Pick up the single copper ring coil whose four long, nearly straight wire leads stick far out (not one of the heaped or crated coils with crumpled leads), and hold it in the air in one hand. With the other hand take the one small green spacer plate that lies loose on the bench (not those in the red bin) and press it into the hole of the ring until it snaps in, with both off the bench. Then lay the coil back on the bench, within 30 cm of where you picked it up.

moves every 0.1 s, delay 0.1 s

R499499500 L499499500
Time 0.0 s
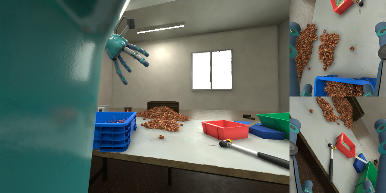C500 R570483267489532594598490515126t500427623i572500623m500572623r428500623e606517177 L491473343567558546550509414126t500573623i573500623m500427623r427500623e405487343

Li502500499r498500499
Li508500496r492500496
R500498499 Li514500492r486500492
L500499499i520500488r480500488
Li515500491r485500491
Li511500492r489500492
hold
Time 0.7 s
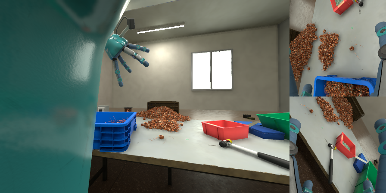C500 R570483267489532594598490515126t500427623i572500623m500572623r428500623e606517177 L491473343567558546550509414126t500573623i591500613m500427623r409500613e405487343

hold
hold
Ri502500499r498500499
Ri509500496r491500496
Ri512500494r488500494
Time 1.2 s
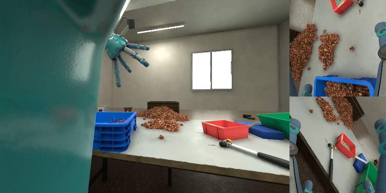C500 R570483267489532594598490515126t500427623i573500623m500572623r427500623e606517177 L491474343567558546550509414126t500573623i596500609m500427623r404500609e405487343

Ri520500488r480500488
hold
Ri512500491r488500491
hold
hold
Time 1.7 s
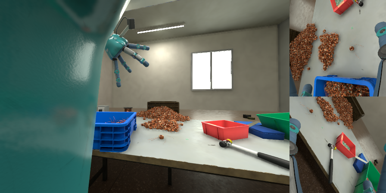C500 R570483267489532594598490515126t500427623i594500610m500572623r406500610e606517177 L491473343567558546550509414126t500573623i596500609m500427623r404500609e405487343

R499499500t500501500m500499500 L500499501t500499500m500501500
R500500501501500499500t500509500m500491500 L501501504499501500500t500491500m500509500
R501500502502500498500t500512500m500488500 L503504509497502500500t500488500m500512500
R502501503504499497500t500511500m500489500 L505509518494503500500t500489500m500511500
R502503505505499496500t500508499m500490499 L508514525491504500500t500492500m500511500
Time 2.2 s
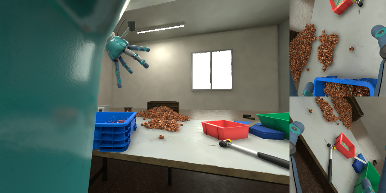C500 R571483268489530595598488515112t500437624i595500610m500563624r405500610e605519176 L492475346568560542549506413112t500563624i596500609m500437624r404500609e404490342

R503504506507499495500t500506500m500489500 L510517530490505500500t500494500m500511500
R503503507508499494500t500505500m500489500 L512518533489506500500t500495500m500511500
R504503507507498494500t500506500m500488500 L512519534489506500500t500495500m500511500
R504503507507498494500t500507500m500489500 L512519535489506500500t500494500m500511500
R504504507508499494500t500508500m500489500 L511519534489506500500t500493500m500511500
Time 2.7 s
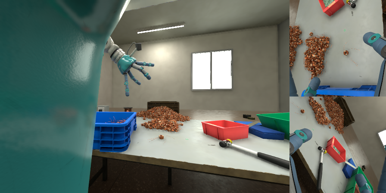C500 R573485272489519598596477516087t500447623i595500610m500547623r405500610e602525173 L498486362571567522540488409088t500554624i596500609m500452623r404500609e405494342

R503504507508499494500t500508500m500488500 L511518533489506501500t500492500m500512500
R503503507507498494500t500508500m500488500 L512518532489506501500t500492500m500512500
R504503507507498494500t500507500m500488500 L513519530490506502500t500492500m500512500
R504504507508499494500t500511500m500494500 L513519524492504504500t500491500m500506500
R504504507508499494500t500512500m500495500 L513519517495502507500t500488500m500506500
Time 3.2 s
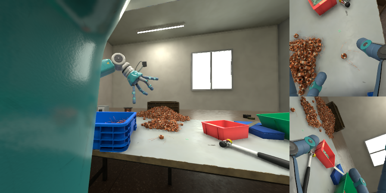C500 R574487275487508599593465514062t500457623i595500610m500533624r405500610e599530171 L504496378571570502530472409063t500543624i596500609m500467624r404500609e409490346

R504504507507498494500t500512500 L514519509498501510500t500487500
R504503507507498495500t500503499m500492498 L514519503500500513500t500496499m500508498
R503503506507499495500t500511496i499500501m500480492r501500501 L512518501501499513500t500488495i498500502m500520492r502500502
R502503505506499495500t500504499i501500499m500495498r499500499 L508517501501499511500t500497500i500500499m500500499r500500499e518487507
R503503506506499495500t500511497i499500501m500489496r501500501 L508518502500499511500m500495502
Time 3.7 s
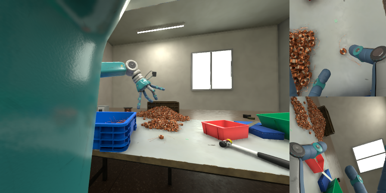C500 R576489279485495599588454511038t500471622i595500610m500522622r405500610e597533169 L511507382556583497534474410038t500529622i596500609m500478622r404500609e418473349

R503503507507499495500t500498502i502500498m500511504r498500498 L511520501500500513500t500502502
R504503507508498494500 L514520500501500514500
R504503507507498494500 L515520499501499514500i502500498m500498500r498500498
R503503507507498494500 L514521500501499514500i502500498r498500498
R502503507508498494500 L512523501500500514500i502500498r498500498
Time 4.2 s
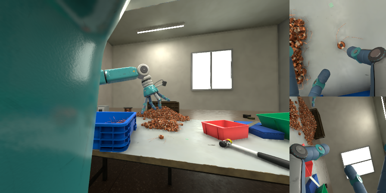C500 R578491283482485597583445507038t500474623i595500610m500525623r405500610e598532168 L517518383535594498539484410040t500527623i593500612m500473623r407500612e433482357

R503503507508499494500 L510526500500500514500i504500496r496500496e530511506
R503503507507499494500 L507531499501500513500
R503503507507498495500 L504533500501500512500
R503503507507498495500 L501534500501500511500
R503502505506499496500 L500529500501500509500
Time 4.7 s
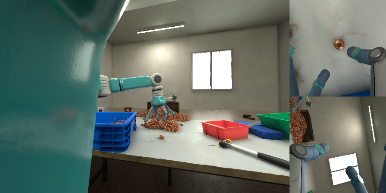C500 R580494287477473594577436501040t500473623i595500610m500527623r405500610e603523167 L522534383511599499542495409040t500527623i592500612m500473623r408500612e448490360

R502500503504500497500 L500520499500500507500
R500499501502500498500 L500510499500500504500
R499499500
L499500500
hold
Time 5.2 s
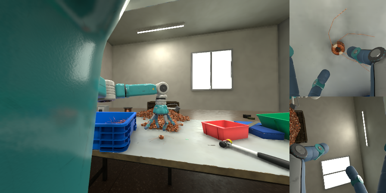C500 R581495289475469591573432497040t500473623i595500610m500527623r405500610e605519169 L522544383500600500542500409040t500527623i592500612m500473623r408500612e453494360

hold
hold
L499498499
R499497499 L499497499
L499496499
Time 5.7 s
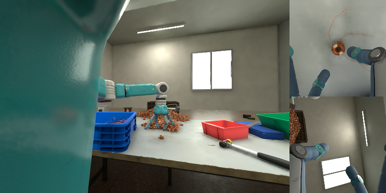C500 R581495288475469591573432497040t500473623i595500610m500527623r405500610e606519169 L522544383500600500542500409040t500527623i592500612m500473623r408500612e453494360

hold
hold
hold
L500508500
L500518500500499500500
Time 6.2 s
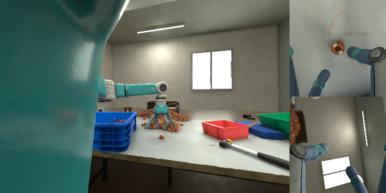C500 R581495288475469591573432497040t500473623i595500610m500527623r405500610e606519169 L522544383500600500542500409040t500527623i592500612m500473623r408500612e453495360

L500525500
L500525500
L500520499
L499512499
hold
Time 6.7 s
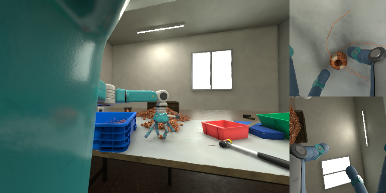C500 R581495288475469592573432497040t500473623i595500610m500527623r405500610e606519169 L522556383500600500543500410040t500527623i592500612m500473623r408500612e453500359

hold
hold
R499499501501500499500 L500499500t500496500m500503500
R500500502 Lt500495500m500504500
R501501504502499498500
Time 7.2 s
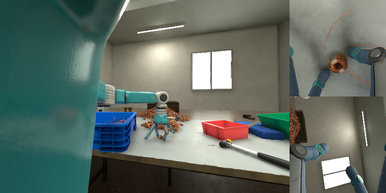C500 R581495289474468591573432497040t500473623i595500610m500527623r405500610e606519169 L522557383500600500543500410040t500527623i592500612m500473623r408500612e453500359

R502502506503499497500 L500500499t500495500m500504500
R503502508503499496500 Lt500495500m500504500
R503503508503499495500 L500499500m500504500
R504503508504499495500 L499495500t500495500m500504500
R504504508504499496500 L499489499t500495500m500504500
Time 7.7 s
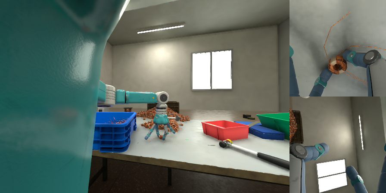C500 R583497292471465589568427494040t500473623i595500610m500527623r405500610e607513174 L522557383500600500543500410026t500519623i592500612m500480623r408500612e453500359

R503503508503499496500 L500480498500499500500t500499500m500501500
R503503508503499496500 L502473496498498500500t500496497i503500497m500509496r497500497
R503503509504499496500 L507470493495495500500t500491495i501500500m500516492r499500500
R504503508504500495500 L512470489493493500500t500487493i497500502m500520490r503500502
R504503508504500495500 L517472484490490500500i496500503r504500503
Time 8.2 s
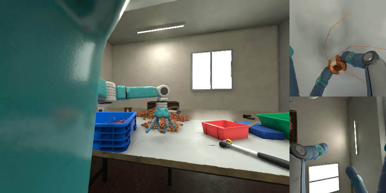C500 R585499297466461586563423490040t500473623i595500610m500527623r405500610e607511180 L524545381500600495547496412022t500517623i592500612m500482622r408500612e456495360

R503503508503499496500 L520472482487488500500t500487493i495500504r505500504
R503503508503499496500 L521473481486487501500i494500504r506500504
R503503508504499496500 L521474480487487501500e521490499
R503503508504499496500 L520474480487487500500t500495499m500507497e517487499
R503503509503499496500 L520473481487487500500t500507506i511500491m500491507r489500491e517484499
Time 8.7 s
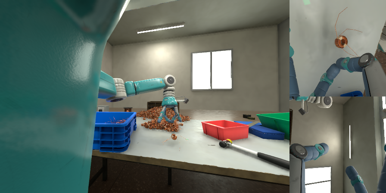C500 R587502301462458583557419486040t500473623i595500610m500527623r405500610e606511187 L535531370502596473566478428000t500506617i584500618m500496616r416500618e468491360

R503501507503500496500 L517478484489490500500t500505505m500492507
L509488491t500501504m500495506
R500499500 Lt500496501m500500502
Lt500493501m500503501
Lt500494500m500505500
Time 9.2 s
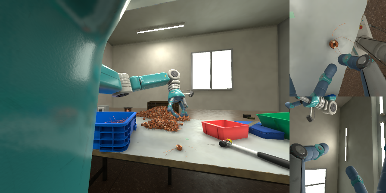C499 R588500303460457581553417483040t500473623i595500610m500527623r405500610e605508189 L542522365506592462573470439006t500509623i595500609m500489623r405500609e472485359

L499499499t500507500m500495500
L499501497502502500500t500518500m500486500
L498505495504504500500t500519500m500481500
L496511493507507500500t500515500
L495516490510509499500
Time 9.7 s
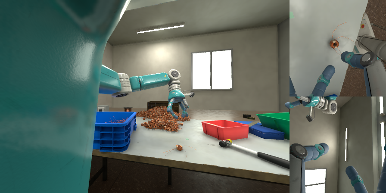C499 R589500303460457581554417483040t500473623i595500610m500527623r405500610e605508189 L541524363504594465571473435029t500521623i596500608m500479623r404500608e470486359

L495518488512511499500
L495520487512512500500
L494520487513512500500
L494520487512512499500
L495518488512511499500
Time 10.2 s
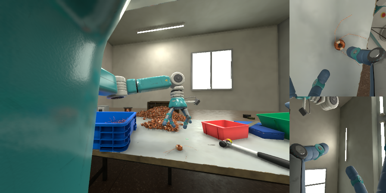C499 R589500303460457581554417483040t500473623i595500610m500527623r405500610e605508189 L538535358500599487555489417040t500527623i596500608m500473623r404500608e465489360

L495516490510509500500
L496511493507507500500
L497507495504504500500
hold
hold
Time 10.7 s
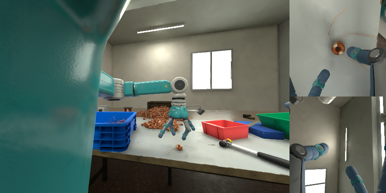C499 R589500303460457581554417483040t500473623i595500610m500527623r405500610e605508189 L537541354500600500543500410040t500527623i596500608m500473623r404500608e464490360

L500498500500500500500
hold
L500501499
L500509499
L500517500
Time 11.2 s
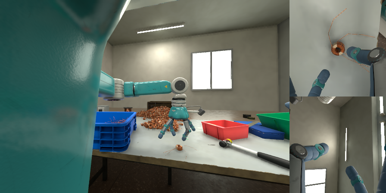C499 R589500303460457581554417483040t500473623i595500610m500527623r405500610e605508189 L537543354500600500543500410040t500527623i596500608m500473623r404500608e464491360

L500522500501501500500
L500523500
L500517499
L500509500
hold
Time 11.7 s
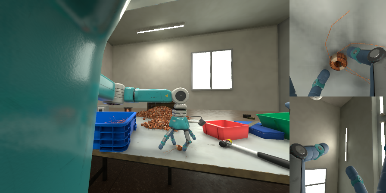C499 R589500303460457581554417483040t500473623i595500610m500527623r405500610e605508189 L537553354500600501542501409040t500527623i596500608m500473623r404500608e465496359

hold
Lt500501500
hold
Lt500495500m500506500
L499499499
Lt500495500
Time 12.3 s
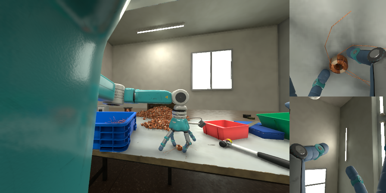C499 R589500303460457581554417483040t500473623i595500610m500527623r405500610e605508189 L537554354500600501542501409034t500524623i596500608m500476624r404500608e465496359

Lt500495500m500506500
Lt500495500m500506500
Lt500495500m500506500
Lt500495500m500506500
Lt500496498i500500501m500507497r500500501
Lt500491495i498500502m500514492r502500502
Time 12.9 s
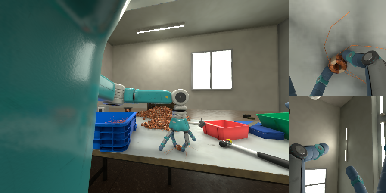C500 R588502304460457581554417483040t500473623i595500610m500527623r405500610e605510190 L537556354500600501542501409023t500518624i596500608m500481624r404500608e464498359

Lt500486492i495500504m500521488r505500504
Li495500504r505500504
Lt500486493i495500504r505500504
Li495500504r505500504
Li495500504r505500504
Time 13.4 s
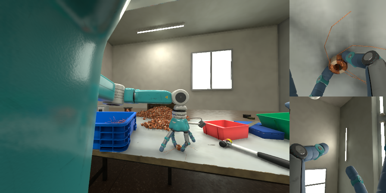C499 R589500303460457581554417483040t500473623i595500610m500527623r405500610e605508189 L537554354500600501542501409021t500518623i591500613m500483623r409500613e464496359

Li494500504r506500504
L499497500i494500504r506500504
R499499501 L499493500i494500504r506500504
R497500502 L500487500i494500503r506500503
R495501504500500501500 L501478499499499500500
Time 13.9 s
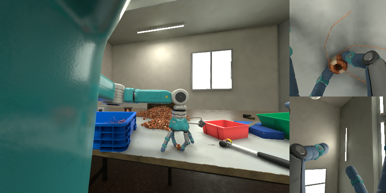C499 R588500304460457581554417483040t500473623i595500610m500527623r405500610e605508190 L537552354500600501542501409021t500518623i583500618m500483623r417500618e464495359

R495502505501501502500 L502472498497497501500i496500502r504500502
R495503506501501502500 L505470497494494501500i495500502r505500502
R495504507500501502500 L508471496492491502500
R494503507 L511472495490488504500
R494503507500501502500 L513473494488486504500
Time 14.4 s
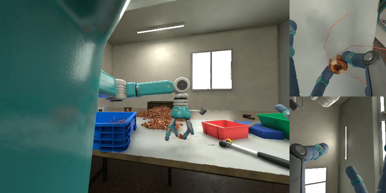C499 R586502307462456581556419482040t500473623i595500610m500527623r405500610e603511193 L540538353497600491552494415021t500518623i576500621m500483623r424500621e470490359

R494503507 L513474494487486504500
R493503507501500502500 L512474495488486504500
R493503507501500502500 L512474495488486504500e516486497
R494504507500501502500 L512475494488486504500e516484497
R494503507500501502500 L512474495488486504500
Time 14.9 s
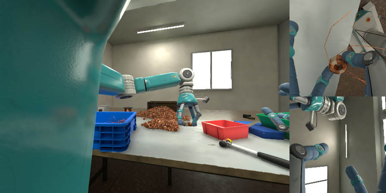C499 R583504311464454581558421481040t500473623i595500610m500527623r405500610e600514197 L546527350495595470571482432021t500518623i575500622m500483623r425500622e477486358

R494503507501501502500 L512475494487486504500e515488496
R494502507 L512476494488486503500e512489496
R494500507500500501500 L513476495488486503500e511493495
R494497507500500501500 L512479495488487504500e514495495
R496498508 L512483495488487504500
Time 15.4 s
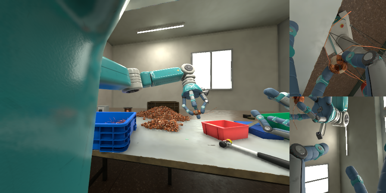C500 R580509316467452581561423480040t500473623i595500610m500527623r405500610e596519202 L554515347500584446588475461021t500518623i575500622m500483623r425500622e486483355

R496494508 L512482495488486504500
R495492508 L511483494487486504500
R496493507 L511484494487486504500
R497494508 L513485494488486504500
R496494508 L512485494488486504500
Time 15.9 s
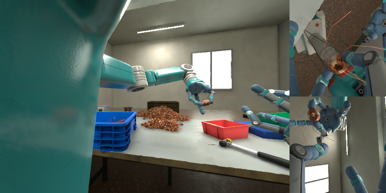C499 R579504319467452581561423479040t500473623i595500610m500527623r405500610e595515205 L560505344508572431596477487021t500518623i575500622m500483623r425500622e490480353

R495493508500501501500 L511484494488486504500
R496493508 L511485494488486504500
R496494508 L512485494488486503500
R497494507 L511486495489487503500
R496494506 L509487496490489503500
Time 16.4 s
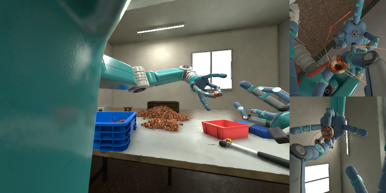C499 R577501324468452582561424479040t500473623i595500610m500527623r405500610e592514210 L568496340524555420597486520021t500518623i575500622m500483623r425500622e490481353

R497495504 L506490496493492502500
R498497502 L503494497496495501500
R499498500 L501497499498498501500
hold
L499498499
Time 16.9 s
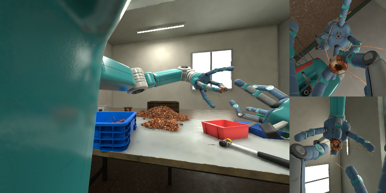C499 R576500326468452582561424479040t500473623i595500610m500527623r405500610e591513211 L571493339531548418595491531021t500518623i575500622m500483623r425500622e489482354

hold
hold
R497496505
R495493512
R492489517499501499500
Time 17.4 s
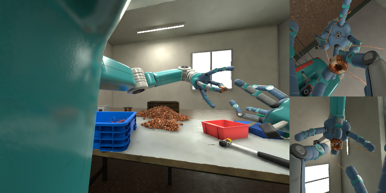C499 R576500327468452582561424479040t500473623i595500610m500527623r405500610e591513212 L571493339531548418595491531021t500518623i575500622m500483623r425500622e489482354

R491488519
R492489517
R493491514
R496493509
R497494506
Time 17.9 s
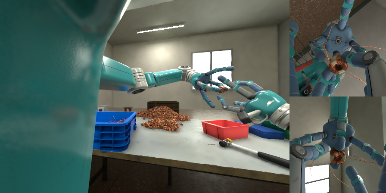C499 R572495336469453582561423479040t500473623i595500610m500527623r405500610e585508221 L571493339531548418595491531021t500518623i575500622m500483623r425500622e489482354

hold
hold
hold
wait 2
Rt500505500m500495500
hold
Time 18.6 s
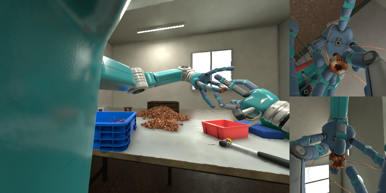C499 R572494338469453583561423479040t500473623i595500610m500527623r405500610e584507222 L571493339531548418595491531021t500518623i575500622m500483623r425500622e489482354

Rt500505500m500495500
Rt500505500m500495500
Rt500505500m500495500
Rt500505500m500495500
Rt500500499m500495500
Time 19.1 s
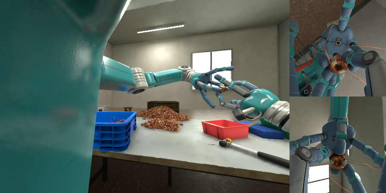C499 R572494338469453583561423479025t500481624i595500610m500519623r405500610e584507222 L571493339531548418595491531021t500518623i575500622m500483623r425500622e489482354

R499498500t500501499m500498499
Rt500507497i501500499m500491496r499500499
Rt500513495i498500502m500485492r502500502
Rt500515493i495500504m500481489r505500504
Ri494500505r506500505
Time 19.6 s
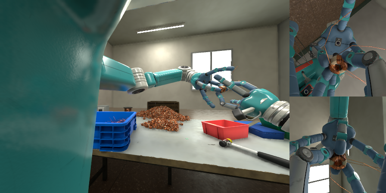C499 R572494338469453583561423479022t500482623i593500611m500518623r407500611e584507223 L571493339531548418595491531021t500518623i575500622m500483623r425500622e489482354

Ri494500505m500481490r506500505
Rt500509496i495500504m500487494r505500504
Rt500506498m500492497
hold
hold
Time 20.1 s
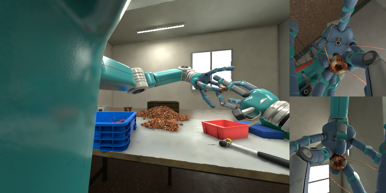C499 R572494338469453583561423479022t500482623i586500617m500518623r414500617e584507223 L571493339531548418595491531021t500517623i575500622m500483623r425500622e489482354

Rt500507497 Lt500493497m500510496
Lt500499500m500501500
Lt500502500m500499500
Lt500503500m500498500
Lt500504499m500497499
Lt500506500i506500497m500493500r494500497
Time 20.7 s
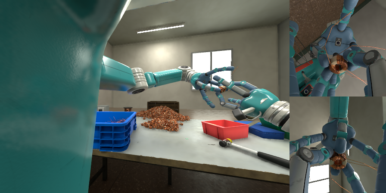C499 R572494338469453583561423479022t500482623i585500617m500518623r415500617e584507222 L571493339531548418595491531027t500521623i575500622m500480623r425500622e489482354

Li511500494r489500494
Li515500491m500495500r485500491
Li512500492r488500492
Li508500494r492500494
R500500497 L498497502i505500496r495500496
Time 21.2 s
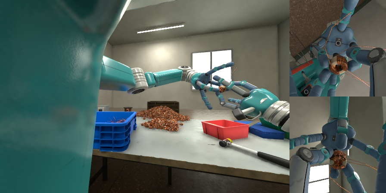C499 R572494338469453582561423479022t500482623i585500617m500518623r415500617e584507223 L571493339531548418595491531038t500526623i589500614m500474623r411500614e489482354

R501502493 L497494506
R504506487 L494490513i502500499r498500499
R506509481 L491487519
R507510480 L491487520i501500499r499500499
R505507484 L493488516i502500498r498500498
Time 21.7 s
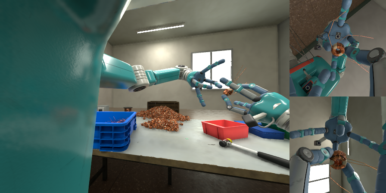C499 R574497332469453583561423479022t500482623i585500617m500518623r415500617e588510218 L568489346531548418595491531038t500526623i593500610m500474623r407500610e490479353

R503503490 L495493509
Li503500498r497500498
L499498500
Li500500501r500500501
Li500500501r500500501
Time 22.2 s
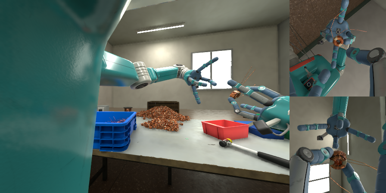C499 R575499328469453583561423479022t500482623i585500617m500518623r415500617e590512213 L567487349531548418595491531038t500526623i597500608m500474623r403500608e492476352

Lt500503501m500498501
Lt500514504m500487504
Lt500529504i501500499m500470504r499500499
Lt500537500m500460500
Lt500532496m500465496
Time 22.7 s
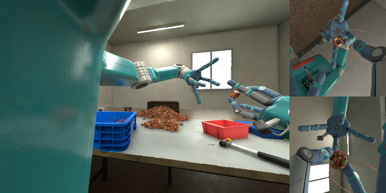C499 R575499328469453583561423479022t500482623i585500617m500518623r415500617e590512213 L567487349531548418595492531089t500552628i595500610m500450628r405500610e492476352

hold
Lt500510497
hold
hold
R500499499499500501500 L499501501501498501500t500494501i501500499m500506500r499500499
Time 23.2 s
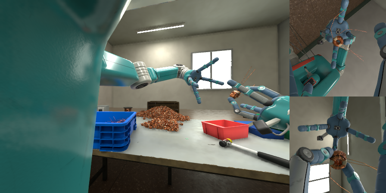C499 R575499329469453583561423479022t500482623i585500617m500518623r415500617e590512213 L567487349531548418595492531126t500572623i595500609m500428623r405500609e492476352

R500499499498499503500 L498504502501497502500t500485500m500512500
R502498499496498506500 L496509504502494505500t500487500m500512500
R502497499495497508500 L496513506504491507500t500491499m500511499
R503497499494496510500 L495515508505489508500t500495500m500511500
R503498499493495511500 L495516509505488509500t500496500m500512500
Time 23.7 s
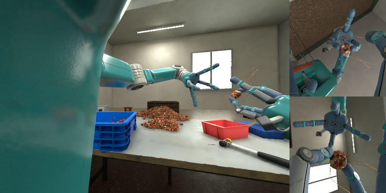C499 R576499328470455584569428486022t500482623i585500617m500518623r415500617e592512212 L566492351535555424591497541101t500558623i595500610m500443623r405500610e488478354

R504498499492495511500 L496517509505488510500t500495500m500513500
R503498499492495511500 L496517509505488510500t500494500m500512498
R504498499493495511500 L496517509505487509500t500493500m500512494
R504497499493496511500 L496517509505487509500t500492500m500512490
R503497499493496511500 L496517509505488510500t500492499m500512490
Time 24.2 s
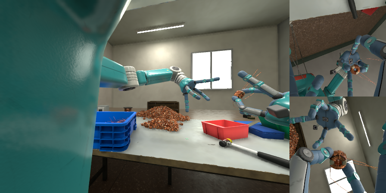C499 R579499328471461588583444502022t500482623i585500617m500518623r415500617e594508210 L564502357541568438579508561074t500549623i595500610m500461620r405500610e479478357

R503498499493495511500 L495517509505488510500t500492497m500511493
R504498499493495511500 L496517509505488509500t500491494m500511497
R504497499493495511500 L496518509505488509500t500489491m500510499
R503498499492495511500 L496518509505488510500t500488491m500506500
R504497499492495511500 L496517509505488510500t500490494m500505500
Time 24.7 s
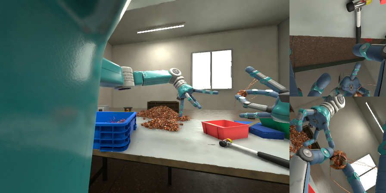C499 R581499328471468590592466517022t500482623i585500617m500518623r415500617e598502209 L562514363539581456559515579040t500532614i595500610m500478611r405500610e475478358

R503498499493496511500 L496516509505488509500t500492497m500504500
R504498499493496511500 L496517509505488509500t500494499
R504498499492495511500 L496517509505487510500t500495499
R504497499493495511500 L496517509505487510500t500494500
R504498499493496511500 L496517508505488510500t500497499i501500499m500503498r499500499
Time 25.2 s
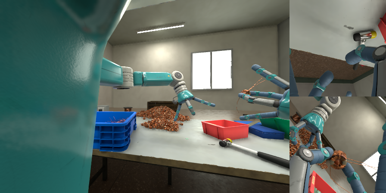C499 R584499328469474592595488529022t500482623i585500617m500518623r415500617e600496208 L560524369531591472537516592026t500522611i595500610m500482611r405500610e475477358

R504498499493496511500 L497518508505488510500t500496498i499500500m500507496r501500500
R504497499493495511500 L497518509505488509500t500500499i501500499m500501499r499500499
R503497499492495512500 L496518509505488509500t500497499i501500499m500504498r499500499
R503498499492495511500 L496517509505488510500t500499501m500496502
R503498499493495511500 L496517509505488510500i503500497r497500497
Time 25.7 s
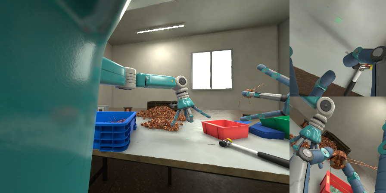C499 R586498328466480592592513537022t500482623i585500617m500518623r415500617e601488209 L558535374519597486513511599018t500518610i593500612m500486609r407500612e479478357

R504498499493495511500 L497518509506488510500
R504498500493496511500 L496518509506488509500
R504497499493496510500 L497516508505488509500
R503498499494496509500 L497514507504490508500
R502497500495497507500 L498510505503493506500
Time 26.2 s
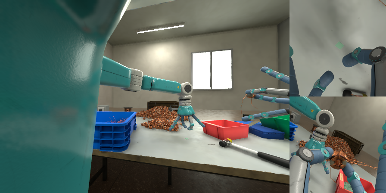C499 R588498328463485591585533541022t500482623i585500617m500518623r415500617e600484210 L557544379505600497492503600022t500518611i592500612m500482611r408500612e485480355

R500499500497498505500 L498506504502495504500
R499498499499499502500 L499502502
R499499499
hold
hold
L499506498
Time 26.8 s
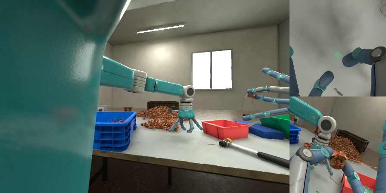C499 R589498328461486591582540541022t500482623i585500617m500518623r415500617e600482211 L556547380500600500486500599022t500518611i592500612m500482611r408500612e489482354

L499514497
L499519497500501500500
L500518497
L499514498
L499507499
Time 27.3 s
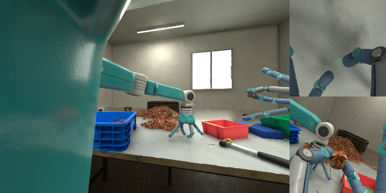C499 R589498328461486591582540541022t500482623i585500617m500518623r415500617e600482211 L556555379500600500487500599022t500518611i592500612m500482611r408500612e489486353

L499503500
hold
L499500500i502500498
Li503500498
hold
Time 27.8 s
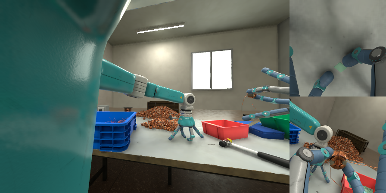C499 R589498328461486591582540541022t500482623i585500617m500518623r415500617e600482211 L556557379500600500487500599022t500518611i593500612m500482611r408500612e489487353

Li503500497
Li504500496r498500499
Li502500498r497500498
Lr497500497
L500500500t500500501r497500497
hold
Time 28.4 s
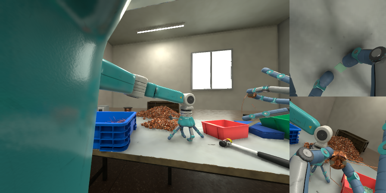C499 R589498328461486591582540541022t500482623i585500617m500518623r415500617e600482211 L556557379500600500487500599022t500518611i597500608m500482611r406500611e489487353

Lm500500501r498500498
L499500499
hold
Lt500501501m500499501r498500498
Lt500497501m500504501r496500497
Lt500496500m500505500
Lt500495500
L500500499t500496500m500505500
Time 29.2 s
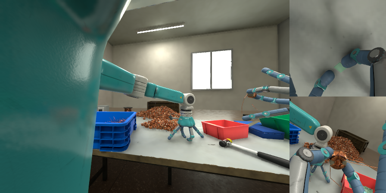C499 R589498328461486591582540541022t500482623i585500617m500518623r415500617e600482211 L556557379500600500487500599015t500514611i597500608m500486611r405500610e489487353

Lt500496500m500505500
Lt500496501
Lt500496500m500504500
L499500500t500500499i499500501m500502499
Lt500498497i497500503m500505496r502500502
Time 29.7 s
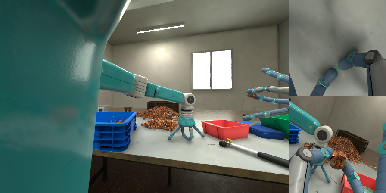C499 R589498328461486591582540541022t500482623i585500617m500518623r415500617e600482211 L556557379500600500487500599007t500510612i597500608m500490612r404500608e489487353

Lt500496496i495500504m500508494r505500504
L499499500i495500504
Lt500495497i495500504r505500504
Li495500504r505500504
L500500499i495500504r505500504
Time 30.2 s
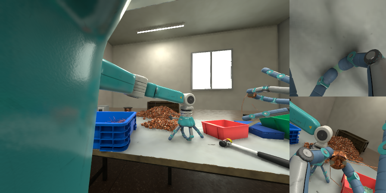C499 R589498328461486591582540541022t500482623i585500617m500518623r415500617e600482211 L556557379500600500487500599007t500511611i593500611m500490611r408500612e489487353

hold
Li495500504r505500504
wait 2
L499499500t500495496r506500504
R499498501t500508496m500493497 L499497500
R498498503 L499491499
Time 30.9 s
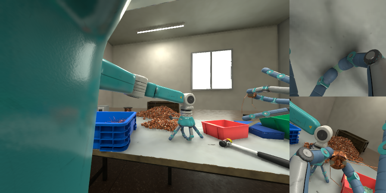C499 R589498328461486591582540541022t500482623i585500617m500518623r415500617e600482211 L556557379500600500487500599007t500511611i591500613m500490611r411500615e489487353

R497498504 L499484499i495500504r506500504
R497498504 L500475499500502500500i494500504r506500503
R497498504t500506497m500490496 L501468497501504500500
R497498505 L502464494503508500500i497500502r504500502
R497498505 L503461493504511499500i497500502r505500502
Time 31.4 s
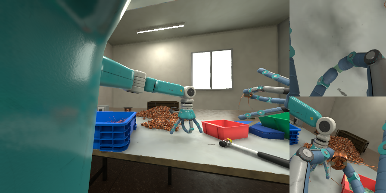C499 R588498330461486591582540541022t500483622i585500617m500519623r415500617e598482213 L556546378500600501491499600007t500511611i584500618m500490611r419500619e488482354

R497498504 L504460491504515499500
R497498504 L504460490505517499500
R497497505500500501500 L504460489505518499500
R497497505 L504459490505518500500i501500499r502500501
R496498505 L504460490506517500500
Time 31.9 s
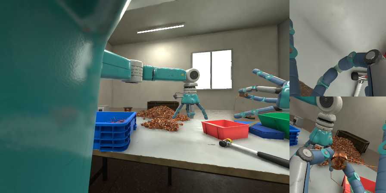C499 R586497333461485591581541542022t500483622i585500617m500519623r415500617e595482217 L559523374504599510524489597007t500511611i582500619m500490611r424500621e485469354

R497498504 L505460490506517499500
R497498504 L504460490505518499500i498500501
R497498505 L504462490505518499500
R497498505 L504466490506517499500i496500502
R497497505 L504469490506517499500
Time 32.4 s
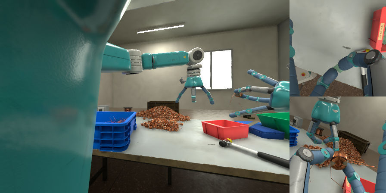C499 R585497336461485591581541541022t500483622i585500617m500519623r415500617e594483219 L562505369509598518551480584007t500511611i581500620m500490611r425500622e485462353

R497497505499500500500 L504470490505518499500
R497498505 L504471489505518499500i498500501
R497498504500500500500t500505498 L504471489506518499500
R497498504 L505471490506517499500
R497498505 L504472491505517499500
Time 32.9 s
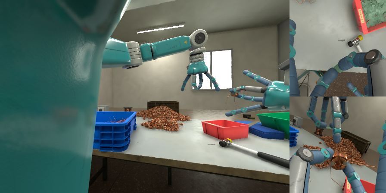C499 R584497338461486591581541541022t500483623i585500617m500519623r415500617e591483222 L565490364518596523574471561007t500511611i578500621m500490611r425500622e484455351

R497498505 L505473490505517499500
R497498504 L507481489505515499500
R497498504500500501500 L510492487504512500500
R497498505 L514508486502507500500e508501497
R497498505 L517520486501501499500e509506498
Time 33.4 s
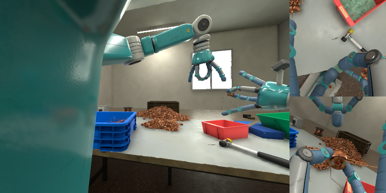C499 R583497342461485591581542541022t500483623i585500617m500519623r415500617e587484225 L570482358525593525587467536007t500511611i578500621m500490611r425500622e487451349

R497498505 L516525488499496498500e510510499
R497498504 L513524492498493497500e511509499
L508516496498493497500e507507500
R498498501 L504508498499495498500
L501503500499497499500
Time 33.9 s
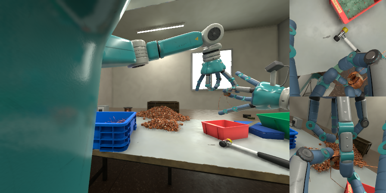C499 R582496344461485591581542541022t500483623i585500617m500519623r415500617e585484227 L577493354527593526582464544007t500511611i578500621m500490611r425500622e491456348

R499499500
hold
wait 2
L499498499
L500499497500499500500
L502500494500497499500
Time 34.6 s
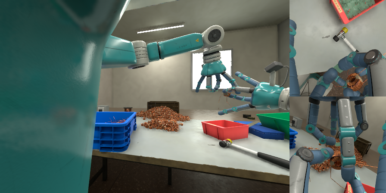C500 R581499344461485591581542542022t500483623i585500617m500519623r415500617e584487228 L576496354526593525581464546007t500511611i578500621m500490611r425500622e491458348

L504502491500495499500
L505503489501495499500
L505502490501496499500
L503501494
L501500497
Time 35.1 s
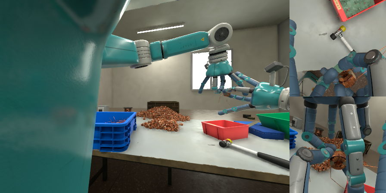C500 R581499344461485591581542542022t500483623i585500617m500519623r415500617e584487228 L579498350526592528577463552007t500511611i578500621m500490611r425500622e493459347

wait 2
L499498499
hold
L499498498
L500499497500499500500
L500499496
L500499496
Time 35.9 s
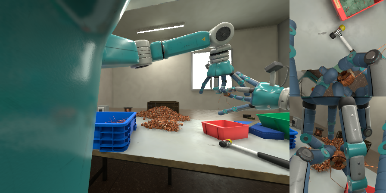C500 R581499344461485591581542542022t500483623i585500617m500519623r415500617e584487228 L579498349526592528577463552007t500511611i578500621m500490611r425500622e494459347

L500499496
L499499497
L499499498501500500500
Rm500488495 L499499498501501500500
Rt500505498m500489495 L499499498501505501500
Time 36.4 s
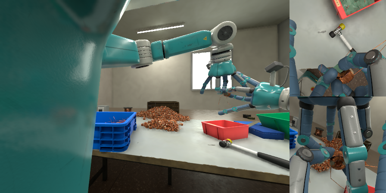C500 R581499344461485591581542542022t500483623i585500617m500519623r415500617e584487228 L579499348526592529577462552007t500511611i578500621m500490611r425500622e494458347

Rt500506498 L500498499502509503500
Rt500508497m500487494 L501498499504512504500
Rt500507497m500490495 L501498498504513504500
Rt500506497m500491496 L501499498503510502500
Rt500508497m500490496 L500499498501505501500
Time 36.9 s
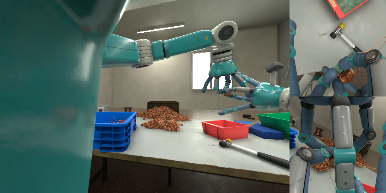C500 R581499344461485591581542542022t500482623i585500617m500517622r415500617e584487228 L580498348526592529587465535007t500511611i578500621m500490611r425500622e495458346

R499498500500499500500t500509496m500488495
R499498499500500500500t500511495m500485493 L499498499500499499500
L499499499500498499500
Ri499500500r501500500
hold
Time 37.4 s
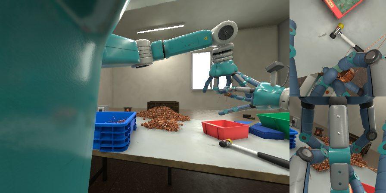C500 R581499344461486591581542541022t500482623i585500617m500517622r415500617e585487228 L580498348526592529587464534007t500511611i578500621m500490611r425500622e495458346

hold
R499498500
Rt500508496m500490496 Lt500497498i499500500m500504498
Rt500509496 Lt500499500i499500500m500501500
Lt500501500i501500500m500499500
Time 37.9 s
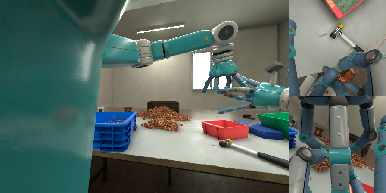C500 R582499344461486591581542541022t500482623i580500620m500517622r420500620e585487228 L580498348526592529587465534007t500511611i577500621m500490611r425500622e495458346

Rm500489495 Lt500503500i501500500m500497500
Lt500504500m500496500
Lt500503500
hold
Lm500499500
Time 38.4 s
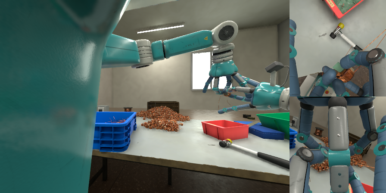C500 R581499344461485591581542541022t500482623i580500620m500518623r420500620e584487228 L580499348526592529587465534014t500514611i578500621m500487611r425500622e495459346

L499498501i508500495m500499500r491500495
L498497503500501500500i510500494r486500492
L497497505500501501500i511500493
L497497505i511500492r490500494
L497499505i509500493r493500495
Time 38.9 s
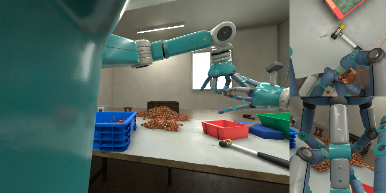C500 R581499344461486591581542541022t500482623i580500620m500518623r420500620e585487228 L579498349526592529588465533015t500515611i588500615m500486611r413500615e494458347

L498501504r494500495
L499502503i504500497r494500495
Li502500498r496500497
hold
Lr499500499
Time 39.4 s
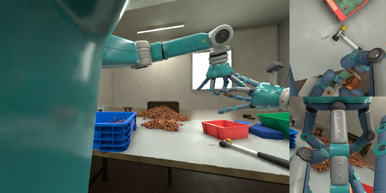C500 R581499344461486591581542541022t500482623i580500620m500518623r420500620e584487228 L579499351526592528588466533015t500515611i595500610m500486611r404500609e494459347

hold
L500499499501501500500t500495500m500505500
L501500500
L501500500501501499500t500495500m500505500
Lt500495500m500505500
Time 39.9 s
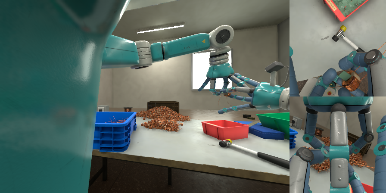C500 R582499344461485591581542541022t500482623i580500620m500518623r420500620e585487228 L579500351526592529588465532007t500510611i593500612m500490611r404500608e494459347

L499499499t500495500m500505500
L500499497t500495500m500505500
L501499496t500499500m500502499
L501499495t500497498i503500498m500505496r501500501
L501498495t500493494i501500500m500511491r502500502
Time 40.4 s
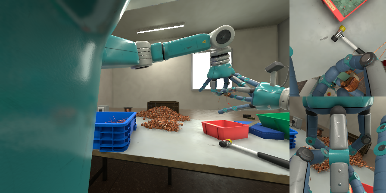C500 R582499344461486591581542541022t500482623i580500620m500518623r420500620e585487228 L580500350527592529588464532000t500506612i593500612m500494612r404500608e494459347

Rt500510495m500486494 L501498495t500489491i497500502m500515487r504500503
Rt500512494m500484492 L501498494t500489491i494500505m500516487r505500504
Rt500514493m500481491 L501498494i494500505r505500504
Rt500515492m500479489 L500498494i496500503r505500504
Rt500517491m500477487 L500498495r506500504
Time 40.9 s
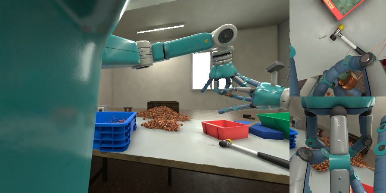C500 R582499344461485591581542542021t500483623i580500620m500517622r420500620e585487228 L580500349527592529588464532000t500504610i588500616m500496610r410500613e495459347

Rt500518490m500476486 L500498495r506500504
Li498500501r506500503
Lr506500503
Lr506500503
Li498500501
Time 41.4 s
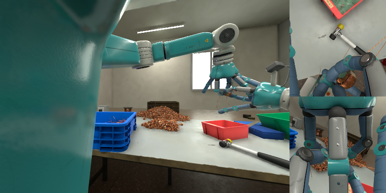C500 R582499344461485591581542542020t500483623i580500620m500517622r420500620e585487228 L581500348526592529588464532000t500504610i584500618m500496610r419500618e495459346

L499496499i496500502r503500502
L495492503499501500500r503500502
L489483508i496500502r503500502
Rt500516491m500479488 L483473513499500501500t500491493i496500502m500514489
Rt500510495m500486493 L479466516t500490492m500514488r502500501
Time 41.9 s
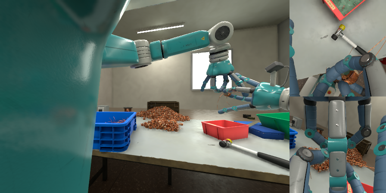C500 R581499344461485591581542541021t500483623i580500620m500517622r420500620e584487228 L577494351526592528588465532000t500504610i579500620m500496610r424500622e492457347

Rt500508497m500490496 L478462516i497500501m500515487
L481465514
Rm500489495 L486475510i498500501
L492486505
L496493502t500491492i497500501m500513488r502500501
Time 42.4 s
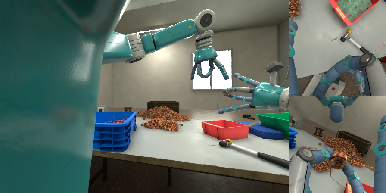C500 R582499344461485591581542541022t500483623i580500620m500518623r420500620e585487228 L569480358526593528588466532000t500504611i576500622m500496610r425500622e486452348

Lt500496496i494500502m500507494r506500502
Lt500500499i496500502m500501499r504500502
Li504500499r497500498
Lt500502501i506500497m500499501r493500497
Lt500513509i510500495m500486510r489500495
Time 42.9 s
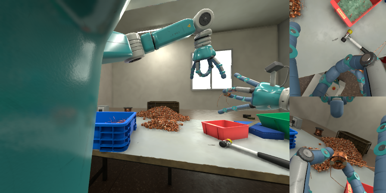C500 R581499344461486591581542541022t500482623i580500620m500518623r420500620e584487228 L568479358526593528588466532000t500506611i575500622m500495611r425500622e485452348

Lt500535516i511500494m500463517r488500494
Lt500554513i514500491m500440513r486500491
Lt500551505i513500491m500449505r488500492
Lt500536497i511500492m500466497r489500492
Lt500519496m500481495
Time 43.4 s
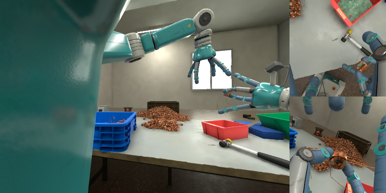C500 R581499344461486591581542541022t500482623i581500620m500518623r420500620e585487228 L569479358526593528588466532115t500566626i593500611m500437627r407500611e485452348

Lt500508497
Lt500503499i501500499m500495498
L499498500499500500500t500492499m500507499
R499498499502501498500 L498498500498499499500t500487500m500512500
R498496498503502497500 L497498501496498498500m500510499
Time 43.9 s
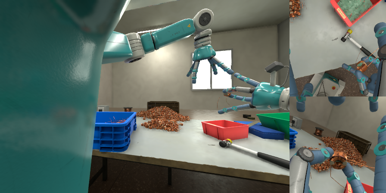C500 R581499344461485591581541541022t500482623i581500620m500518623r419500620e585487228 L568479358526593527588466533118t500566624i595500610m500434624r404500609e485452348

R497495497505503495500 L496498502493497498500t500491499m500510499
R497494496506503494500 L494497503490497498500t500493499m500510499
R496494496507503493500 L494497504489496497500t500494500m500511500
R496493496508504492500 L493497504489496496500t500494500m500512500
R496493496509505492500 L493497503489496496500t500494500m500512500
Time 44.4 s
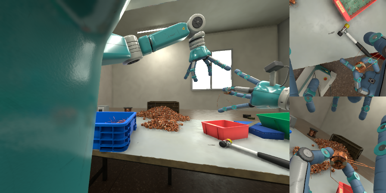C500 R580497343465479591588526540022t500482623i581500620m500518623r419500620e588489225 L566479360529595513584468544091t500554623i595500610m500450623r404500609e482453350

R497494496508505492500 L494497503488496497500t500493500m500512500
R496494496508504492500 L496497502488497497500t500493500m500512500
R496494495509504492500 L496496501488498497500t500492500m500512500
R496493495509504492500 L497496499488498498500t500492500m500512500
R496493496508505492500 L498496498487498498500t500490500m500505500
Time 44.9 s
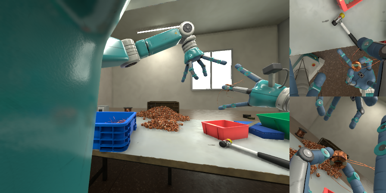C500 R579494340468470590593507535022t500482623i581500620m500518623r419500620e590493222 L564478360534594493580475555063t500543623i595500610m500467623r404500609e480456352

R496493496509505492500 L499496497487499498500t500488500m500505500
R496494496509504492500 L499496498488499498500t500488500m500504500
R496493496508504491500 L500496497488499498500t500499500m500504499
R496493496508505491500 L501496495487500498500t500494498i500500499m500513496r501500501
R496493496509505492500 L501497493487501498500t500498500i502500498m500502500r500500499
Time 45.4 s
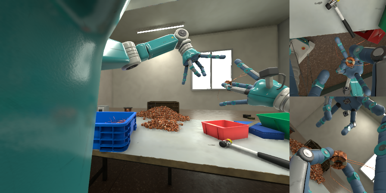C500 R577491339471461587596487526022t500482623i581500620m500518623r419500620e590498221 L565476358537588472578487561044t500532623i594500610m500474622r404500609e481458352

R495494497509504492500 L502498493488501499500t500490498i500500499m500509497r501500501
R496493497509505492500 L502498493488501499500t500500501i503500497m500495502r499500499
R495493496509505492500 L502497492488502499500t500500501r497500497
R496494496508505492500 L502497491488502499500t500502501i503500497r498500498
R496494496508504491500 L503498490487503500500r498500498
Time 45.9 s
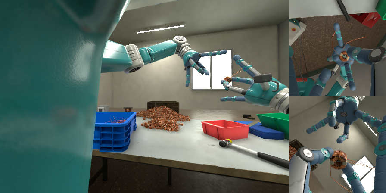C500 R575488337472451583594470514022t500482623i581500620m500518623r419500620e588502221 L566476354538579452579499561040t500528623i593500612m500474623r405500610e485462352

R496493496509504491500 L503498490487503500500r497500497
R496493497509505492500 L503498489488503501500i505500495r497500497
R496493497509505492500 L502498488488504501500
R496494496508504492500 L503498488488504501500
R497494496507504493500 L503499489489503501500i503500497r498500498
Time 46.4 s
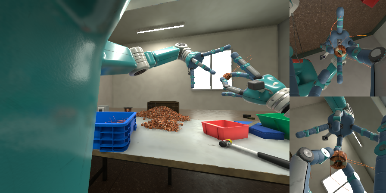C500 R574485335471444577590455502022t500482623i581500620m500518623r419500620e587504223 L568475349534568434582513555041t500527623i593500611m500473623r406500610e490464351

R497495497506504494500 L502499491491503501500i503500497
R497496498505503495500 L501498493494502500500
L500498495497501500500
R499497499501500499500
hold
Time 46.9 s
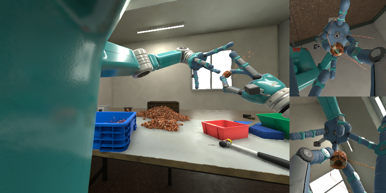C500 R573484334469440574585448493022t500482623i581500620m500518623r419500620e585504224 L569475345530559426584520550041t500527623i593500612m500473623r406500611e493467350

hold
hold
L500500495502499500500
L501502490505498500500
L502505485506497501500
L503508482506496501500
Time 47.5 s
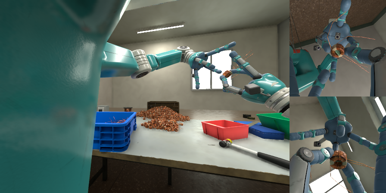C500 R573484334469440574585448493022t500482623i581500620m500518623r419500620e585504224 L569476343531562428583518552041t500527623i593500612m500473623r406500611e491467351

L504510484
L505510487502499500500
L505507490
L503504493
L500501497
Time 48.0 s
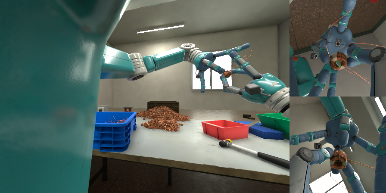C500 R573484334469440574585448493022t500482623i582500620m500518623r418500620e585504224 L572481336533567433581516556041t500527623i593500612m500473623r406500611e488469353

hold
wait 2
Lt500495500m500505500
hold
Lm500505500
Lt500495500m500505500
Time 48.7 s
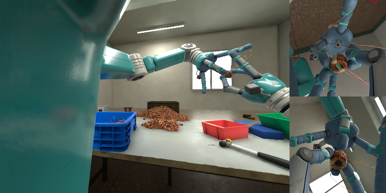C500 R573484334469440574585448493022t500482623i582500620m500518623r418500620e585504224 L572482335533566433581516556033t500523623i593500612m500477623r406500611e488470353

Lt500495500m500505500
Lm500505500
Lm500505500
Lt500501500m500506500
Lt500495498i503500497m500507497r498500498
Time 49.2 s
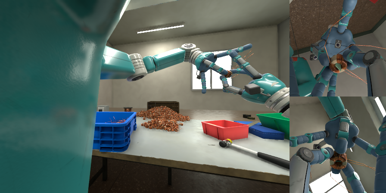C500 R573484334469440574585448493022t500482623i582500619m500518623r418500619e585504224 L572482335533566433581516556024t500519623i593500612m500482624r406500611e488470353

Lt500489495i501500499m500514492r501500500
Lt500484492i498500502m500519488r503500503
Li496500503r505500504
Li496500503r505500503
Lt500486493i496500503r504500503
Li496500503r504500503
Lr505500503
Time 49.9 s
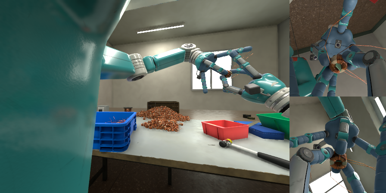C500 R573483334469440574585448493022t500482623i582500619m500518623r418500619e585504224 L572482335533566433581516556021t500518623i588500616m500484623r413500616e488470353

Lr503500502
Rt500505498i501500499m500494498r499500499
Rt500499500i501500500m500499500r499500500 Lr502500501
Rt500498500m500501500 Lr501500501
Rt500497500i501500499m500503500r499500499
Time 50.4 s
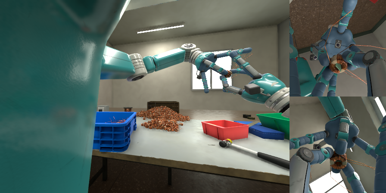C500 R573483334469440574585448493023t500482623i581500620m500518623r419500620e585504224 L572482335533566433581516556021t500518623i585500618m500484623r417500618e488470353

Rt500497500m500504500
Rt500494500i504500497m500507500r496500497 Lr499500499
Ri509500494m500505500r491500494
Ri511500492r489500492
Ri510500493r490500493
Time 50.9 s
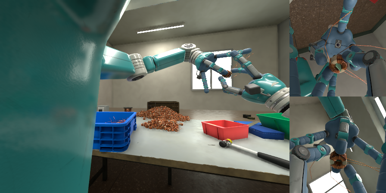C500 R573484334469440574585448493037t500475624i587500616m500525623r413500616e585504224 L572482335533566433581516556021t500518623i585500618m500484623r419500620e488470353

hold
R500501497 L499498500
R502504492i503500497r497500497 L498496502
R506510485 L496493504
R508516477 L495490507
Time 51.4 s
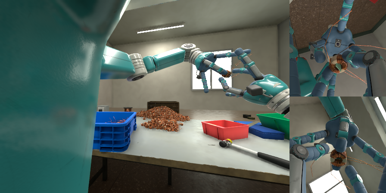C500 R574485332469440574585448493038t500474624i595500610m500525623r405500610e588506221 L572481336533566433581516556021t500518623i585500618m500484623r420500621e488469353

R509518476 L495489508
R507513481 L496491506
R503507489 L497494503
R500502495
hold
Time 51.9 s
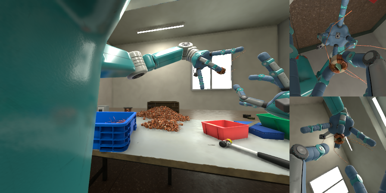C500 R577492323469440574585448493038t500474624i596500608m500525623r404500608e593511213 L570478339533566433581516556021t500518623i585500618m500484623r420500621e488468352

L499499500
hold
R499498499 L498502500501500500500
R499498497 L497507501503500501500
R499499495 L495516503506500503500
R499499492 L493527504510500505500
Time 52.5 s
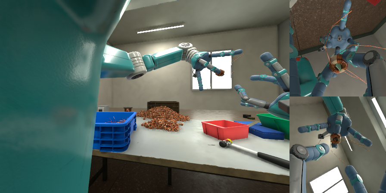C500 R577493322469440574585448493038t500474624i596500608m500525623r404500608e593511212 L569482340532570436581515557021t500518623i585500618m500484623r420500621e487468353

R499499490 L491536506514500507500
R498499489 L489541507516500508500e489501504
R498500489 L488544507516500508500e489504505
R499500488 L488544508516499508500e490505504
R497498488 L489543507516499508500
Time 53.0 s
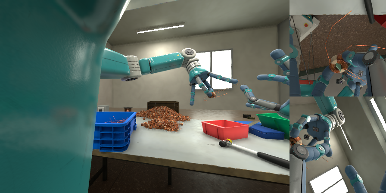C500 R577492317469440574585448493038t500474624i596500608m500525623r404500608e596513206 L563504344521588458579510560021t500518623i585500618m500484623r420500621e481470356

R498501488 L489547507517500509500
R499497488 L490543507517500508500
R498500488 L488544507517500508500
R498500489 L489544507516500508500
R498500489 L490545507514500507500
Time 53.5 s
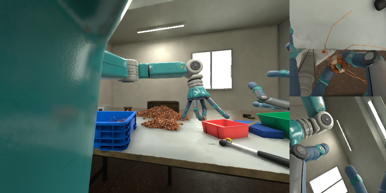C499 R577490311469440574585448493038t500474624i596500608m500525623r404500608e599512200 L557526349506599487579503562021t500518623i585500618m500484623r420500621e481471356

R498499488e502500489 L492542505511500505500
R498499488 L494538503508500504500
R498499488 L497533501505500502500
R498501489 L498531501
R499499492 L500522501
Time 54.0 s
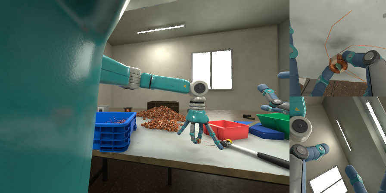C500 R576494305469440574585448494038t500474624i596500608m500525623r404500608e601517195 L554550351500600500579500562021t500518623i585500618m500484623r420500621e483482356

R499499494 L500514500
R499498496 L500507499
hold
hold
hold
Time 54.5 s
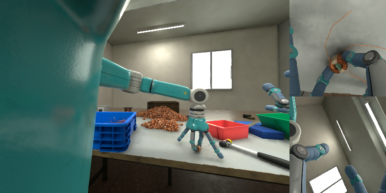C500 R576494303469440574585448494038t500474624i596500608m500525623r404500608e601517193 L554555351500600500579500562021t500518623i585500618m500484623r420500621e483484356

L499499500500499500500
L499500500
L499501499
L499501499
L499502499
L499502500
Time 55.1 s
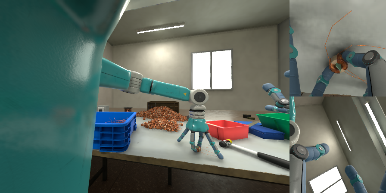C500 R576494304469440574585448494038t500474624i596500608m500525623r404500608e601517193 L554556351500600500578500563021t500518623i585500618m500484623r420500621e483484356

L499502500
L499503500
L499498500
hold
hold
hold
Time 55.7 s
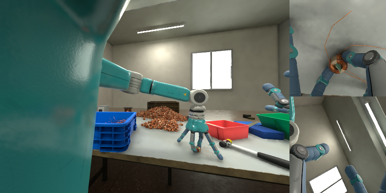C500 R576494304469440574585448494038t500474624i596500608m500525623r404500608e601517193 L554556351500600500578500563021t500518622i585500618m500483622r420500621e483485356

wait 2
Lt500492497m500511496r497500498
L499499499t500499500m500501500r499500500
Lt500501500m500499500
Lt500503500m500498500
Lt500503499m500497499
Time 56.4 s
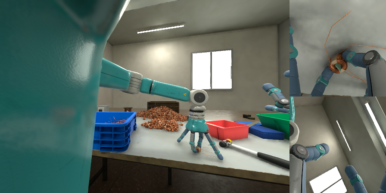C500 R576494304469440574585448494038t500474624i596500608m500525623r404500608e601517193 L554556351500600500578500563025t500520623i585500618m500482623r420500620e483485356

Lt500507500i503500498m500492500r496500498
L500499500i505500496m500491500r491500494
Lr490500493
Li509500493r493500495
Lm500496501r491500493
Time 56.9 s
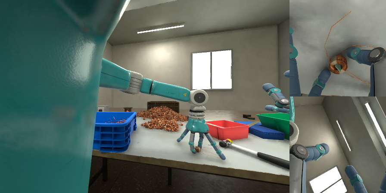C500 R576494304469440574585448494038t500474624i596500608m500525623r404500608e601517193 L554557351500600500578500563039t500526623i587500616m500474622r411500615e483485356

L499497499t500502500r494500495
L499493499t500501500i505500495r494500495
L499487499m500499500
L499478499501500499500i502500498m500501500
L498471499502500497500i502500498
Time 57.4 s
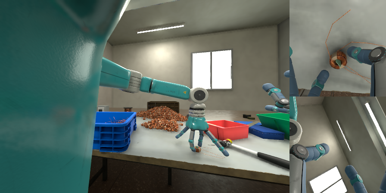C500 R576494304469440574585448494038t500474624i596500608m500525623r404500608e601517193 L554553351500600500578500563043t500528623i593500611m500471623r404500609e483483356

L497465498504500494500i502500498
L496463497507500491500m500501500
L495460496509500488500
L493460495510500486500i502500498
L493463495510500486500i502500498
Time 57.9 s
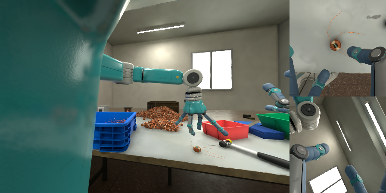C500 R576494303469440574585448494038t500474624i596500608m500525623r404500608e601517193 L553535350516598511576481561041t500528623i592500612m500473623r404500609e475474358

L494469496509500489500i502500498
L496478497506500493500i502500498
L498487498503500496500
L499494499501500498500
Li504500497
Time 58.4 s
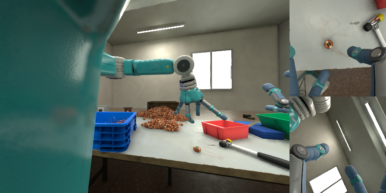C500 R576494304469440574585448494038t500474624i596500608m500525623r404500608e601517193 L551523349531593522572462558041t500528623i590500614m500473623r404500609e465468358

hold
hold
Li503500497
Li503500497
Li503500497
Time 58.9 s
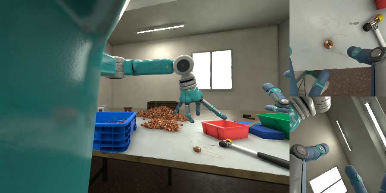C500 R576494304469440574585448494038t500474624i596500608m500525623r404500608e601517193 L551523349531593522572462558041t500528623i593500612m500473623r404500609e465468358

Li502500498
hold
hold
Li504500496
hold
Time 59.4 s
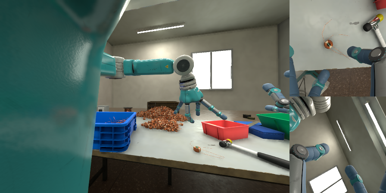C500 R576494304469440574585448494038t500474624i596500608m500525623r404500608e601517193 L551523349531593522572462558041t500528623i592500612m500473623r404500609e465468358

done
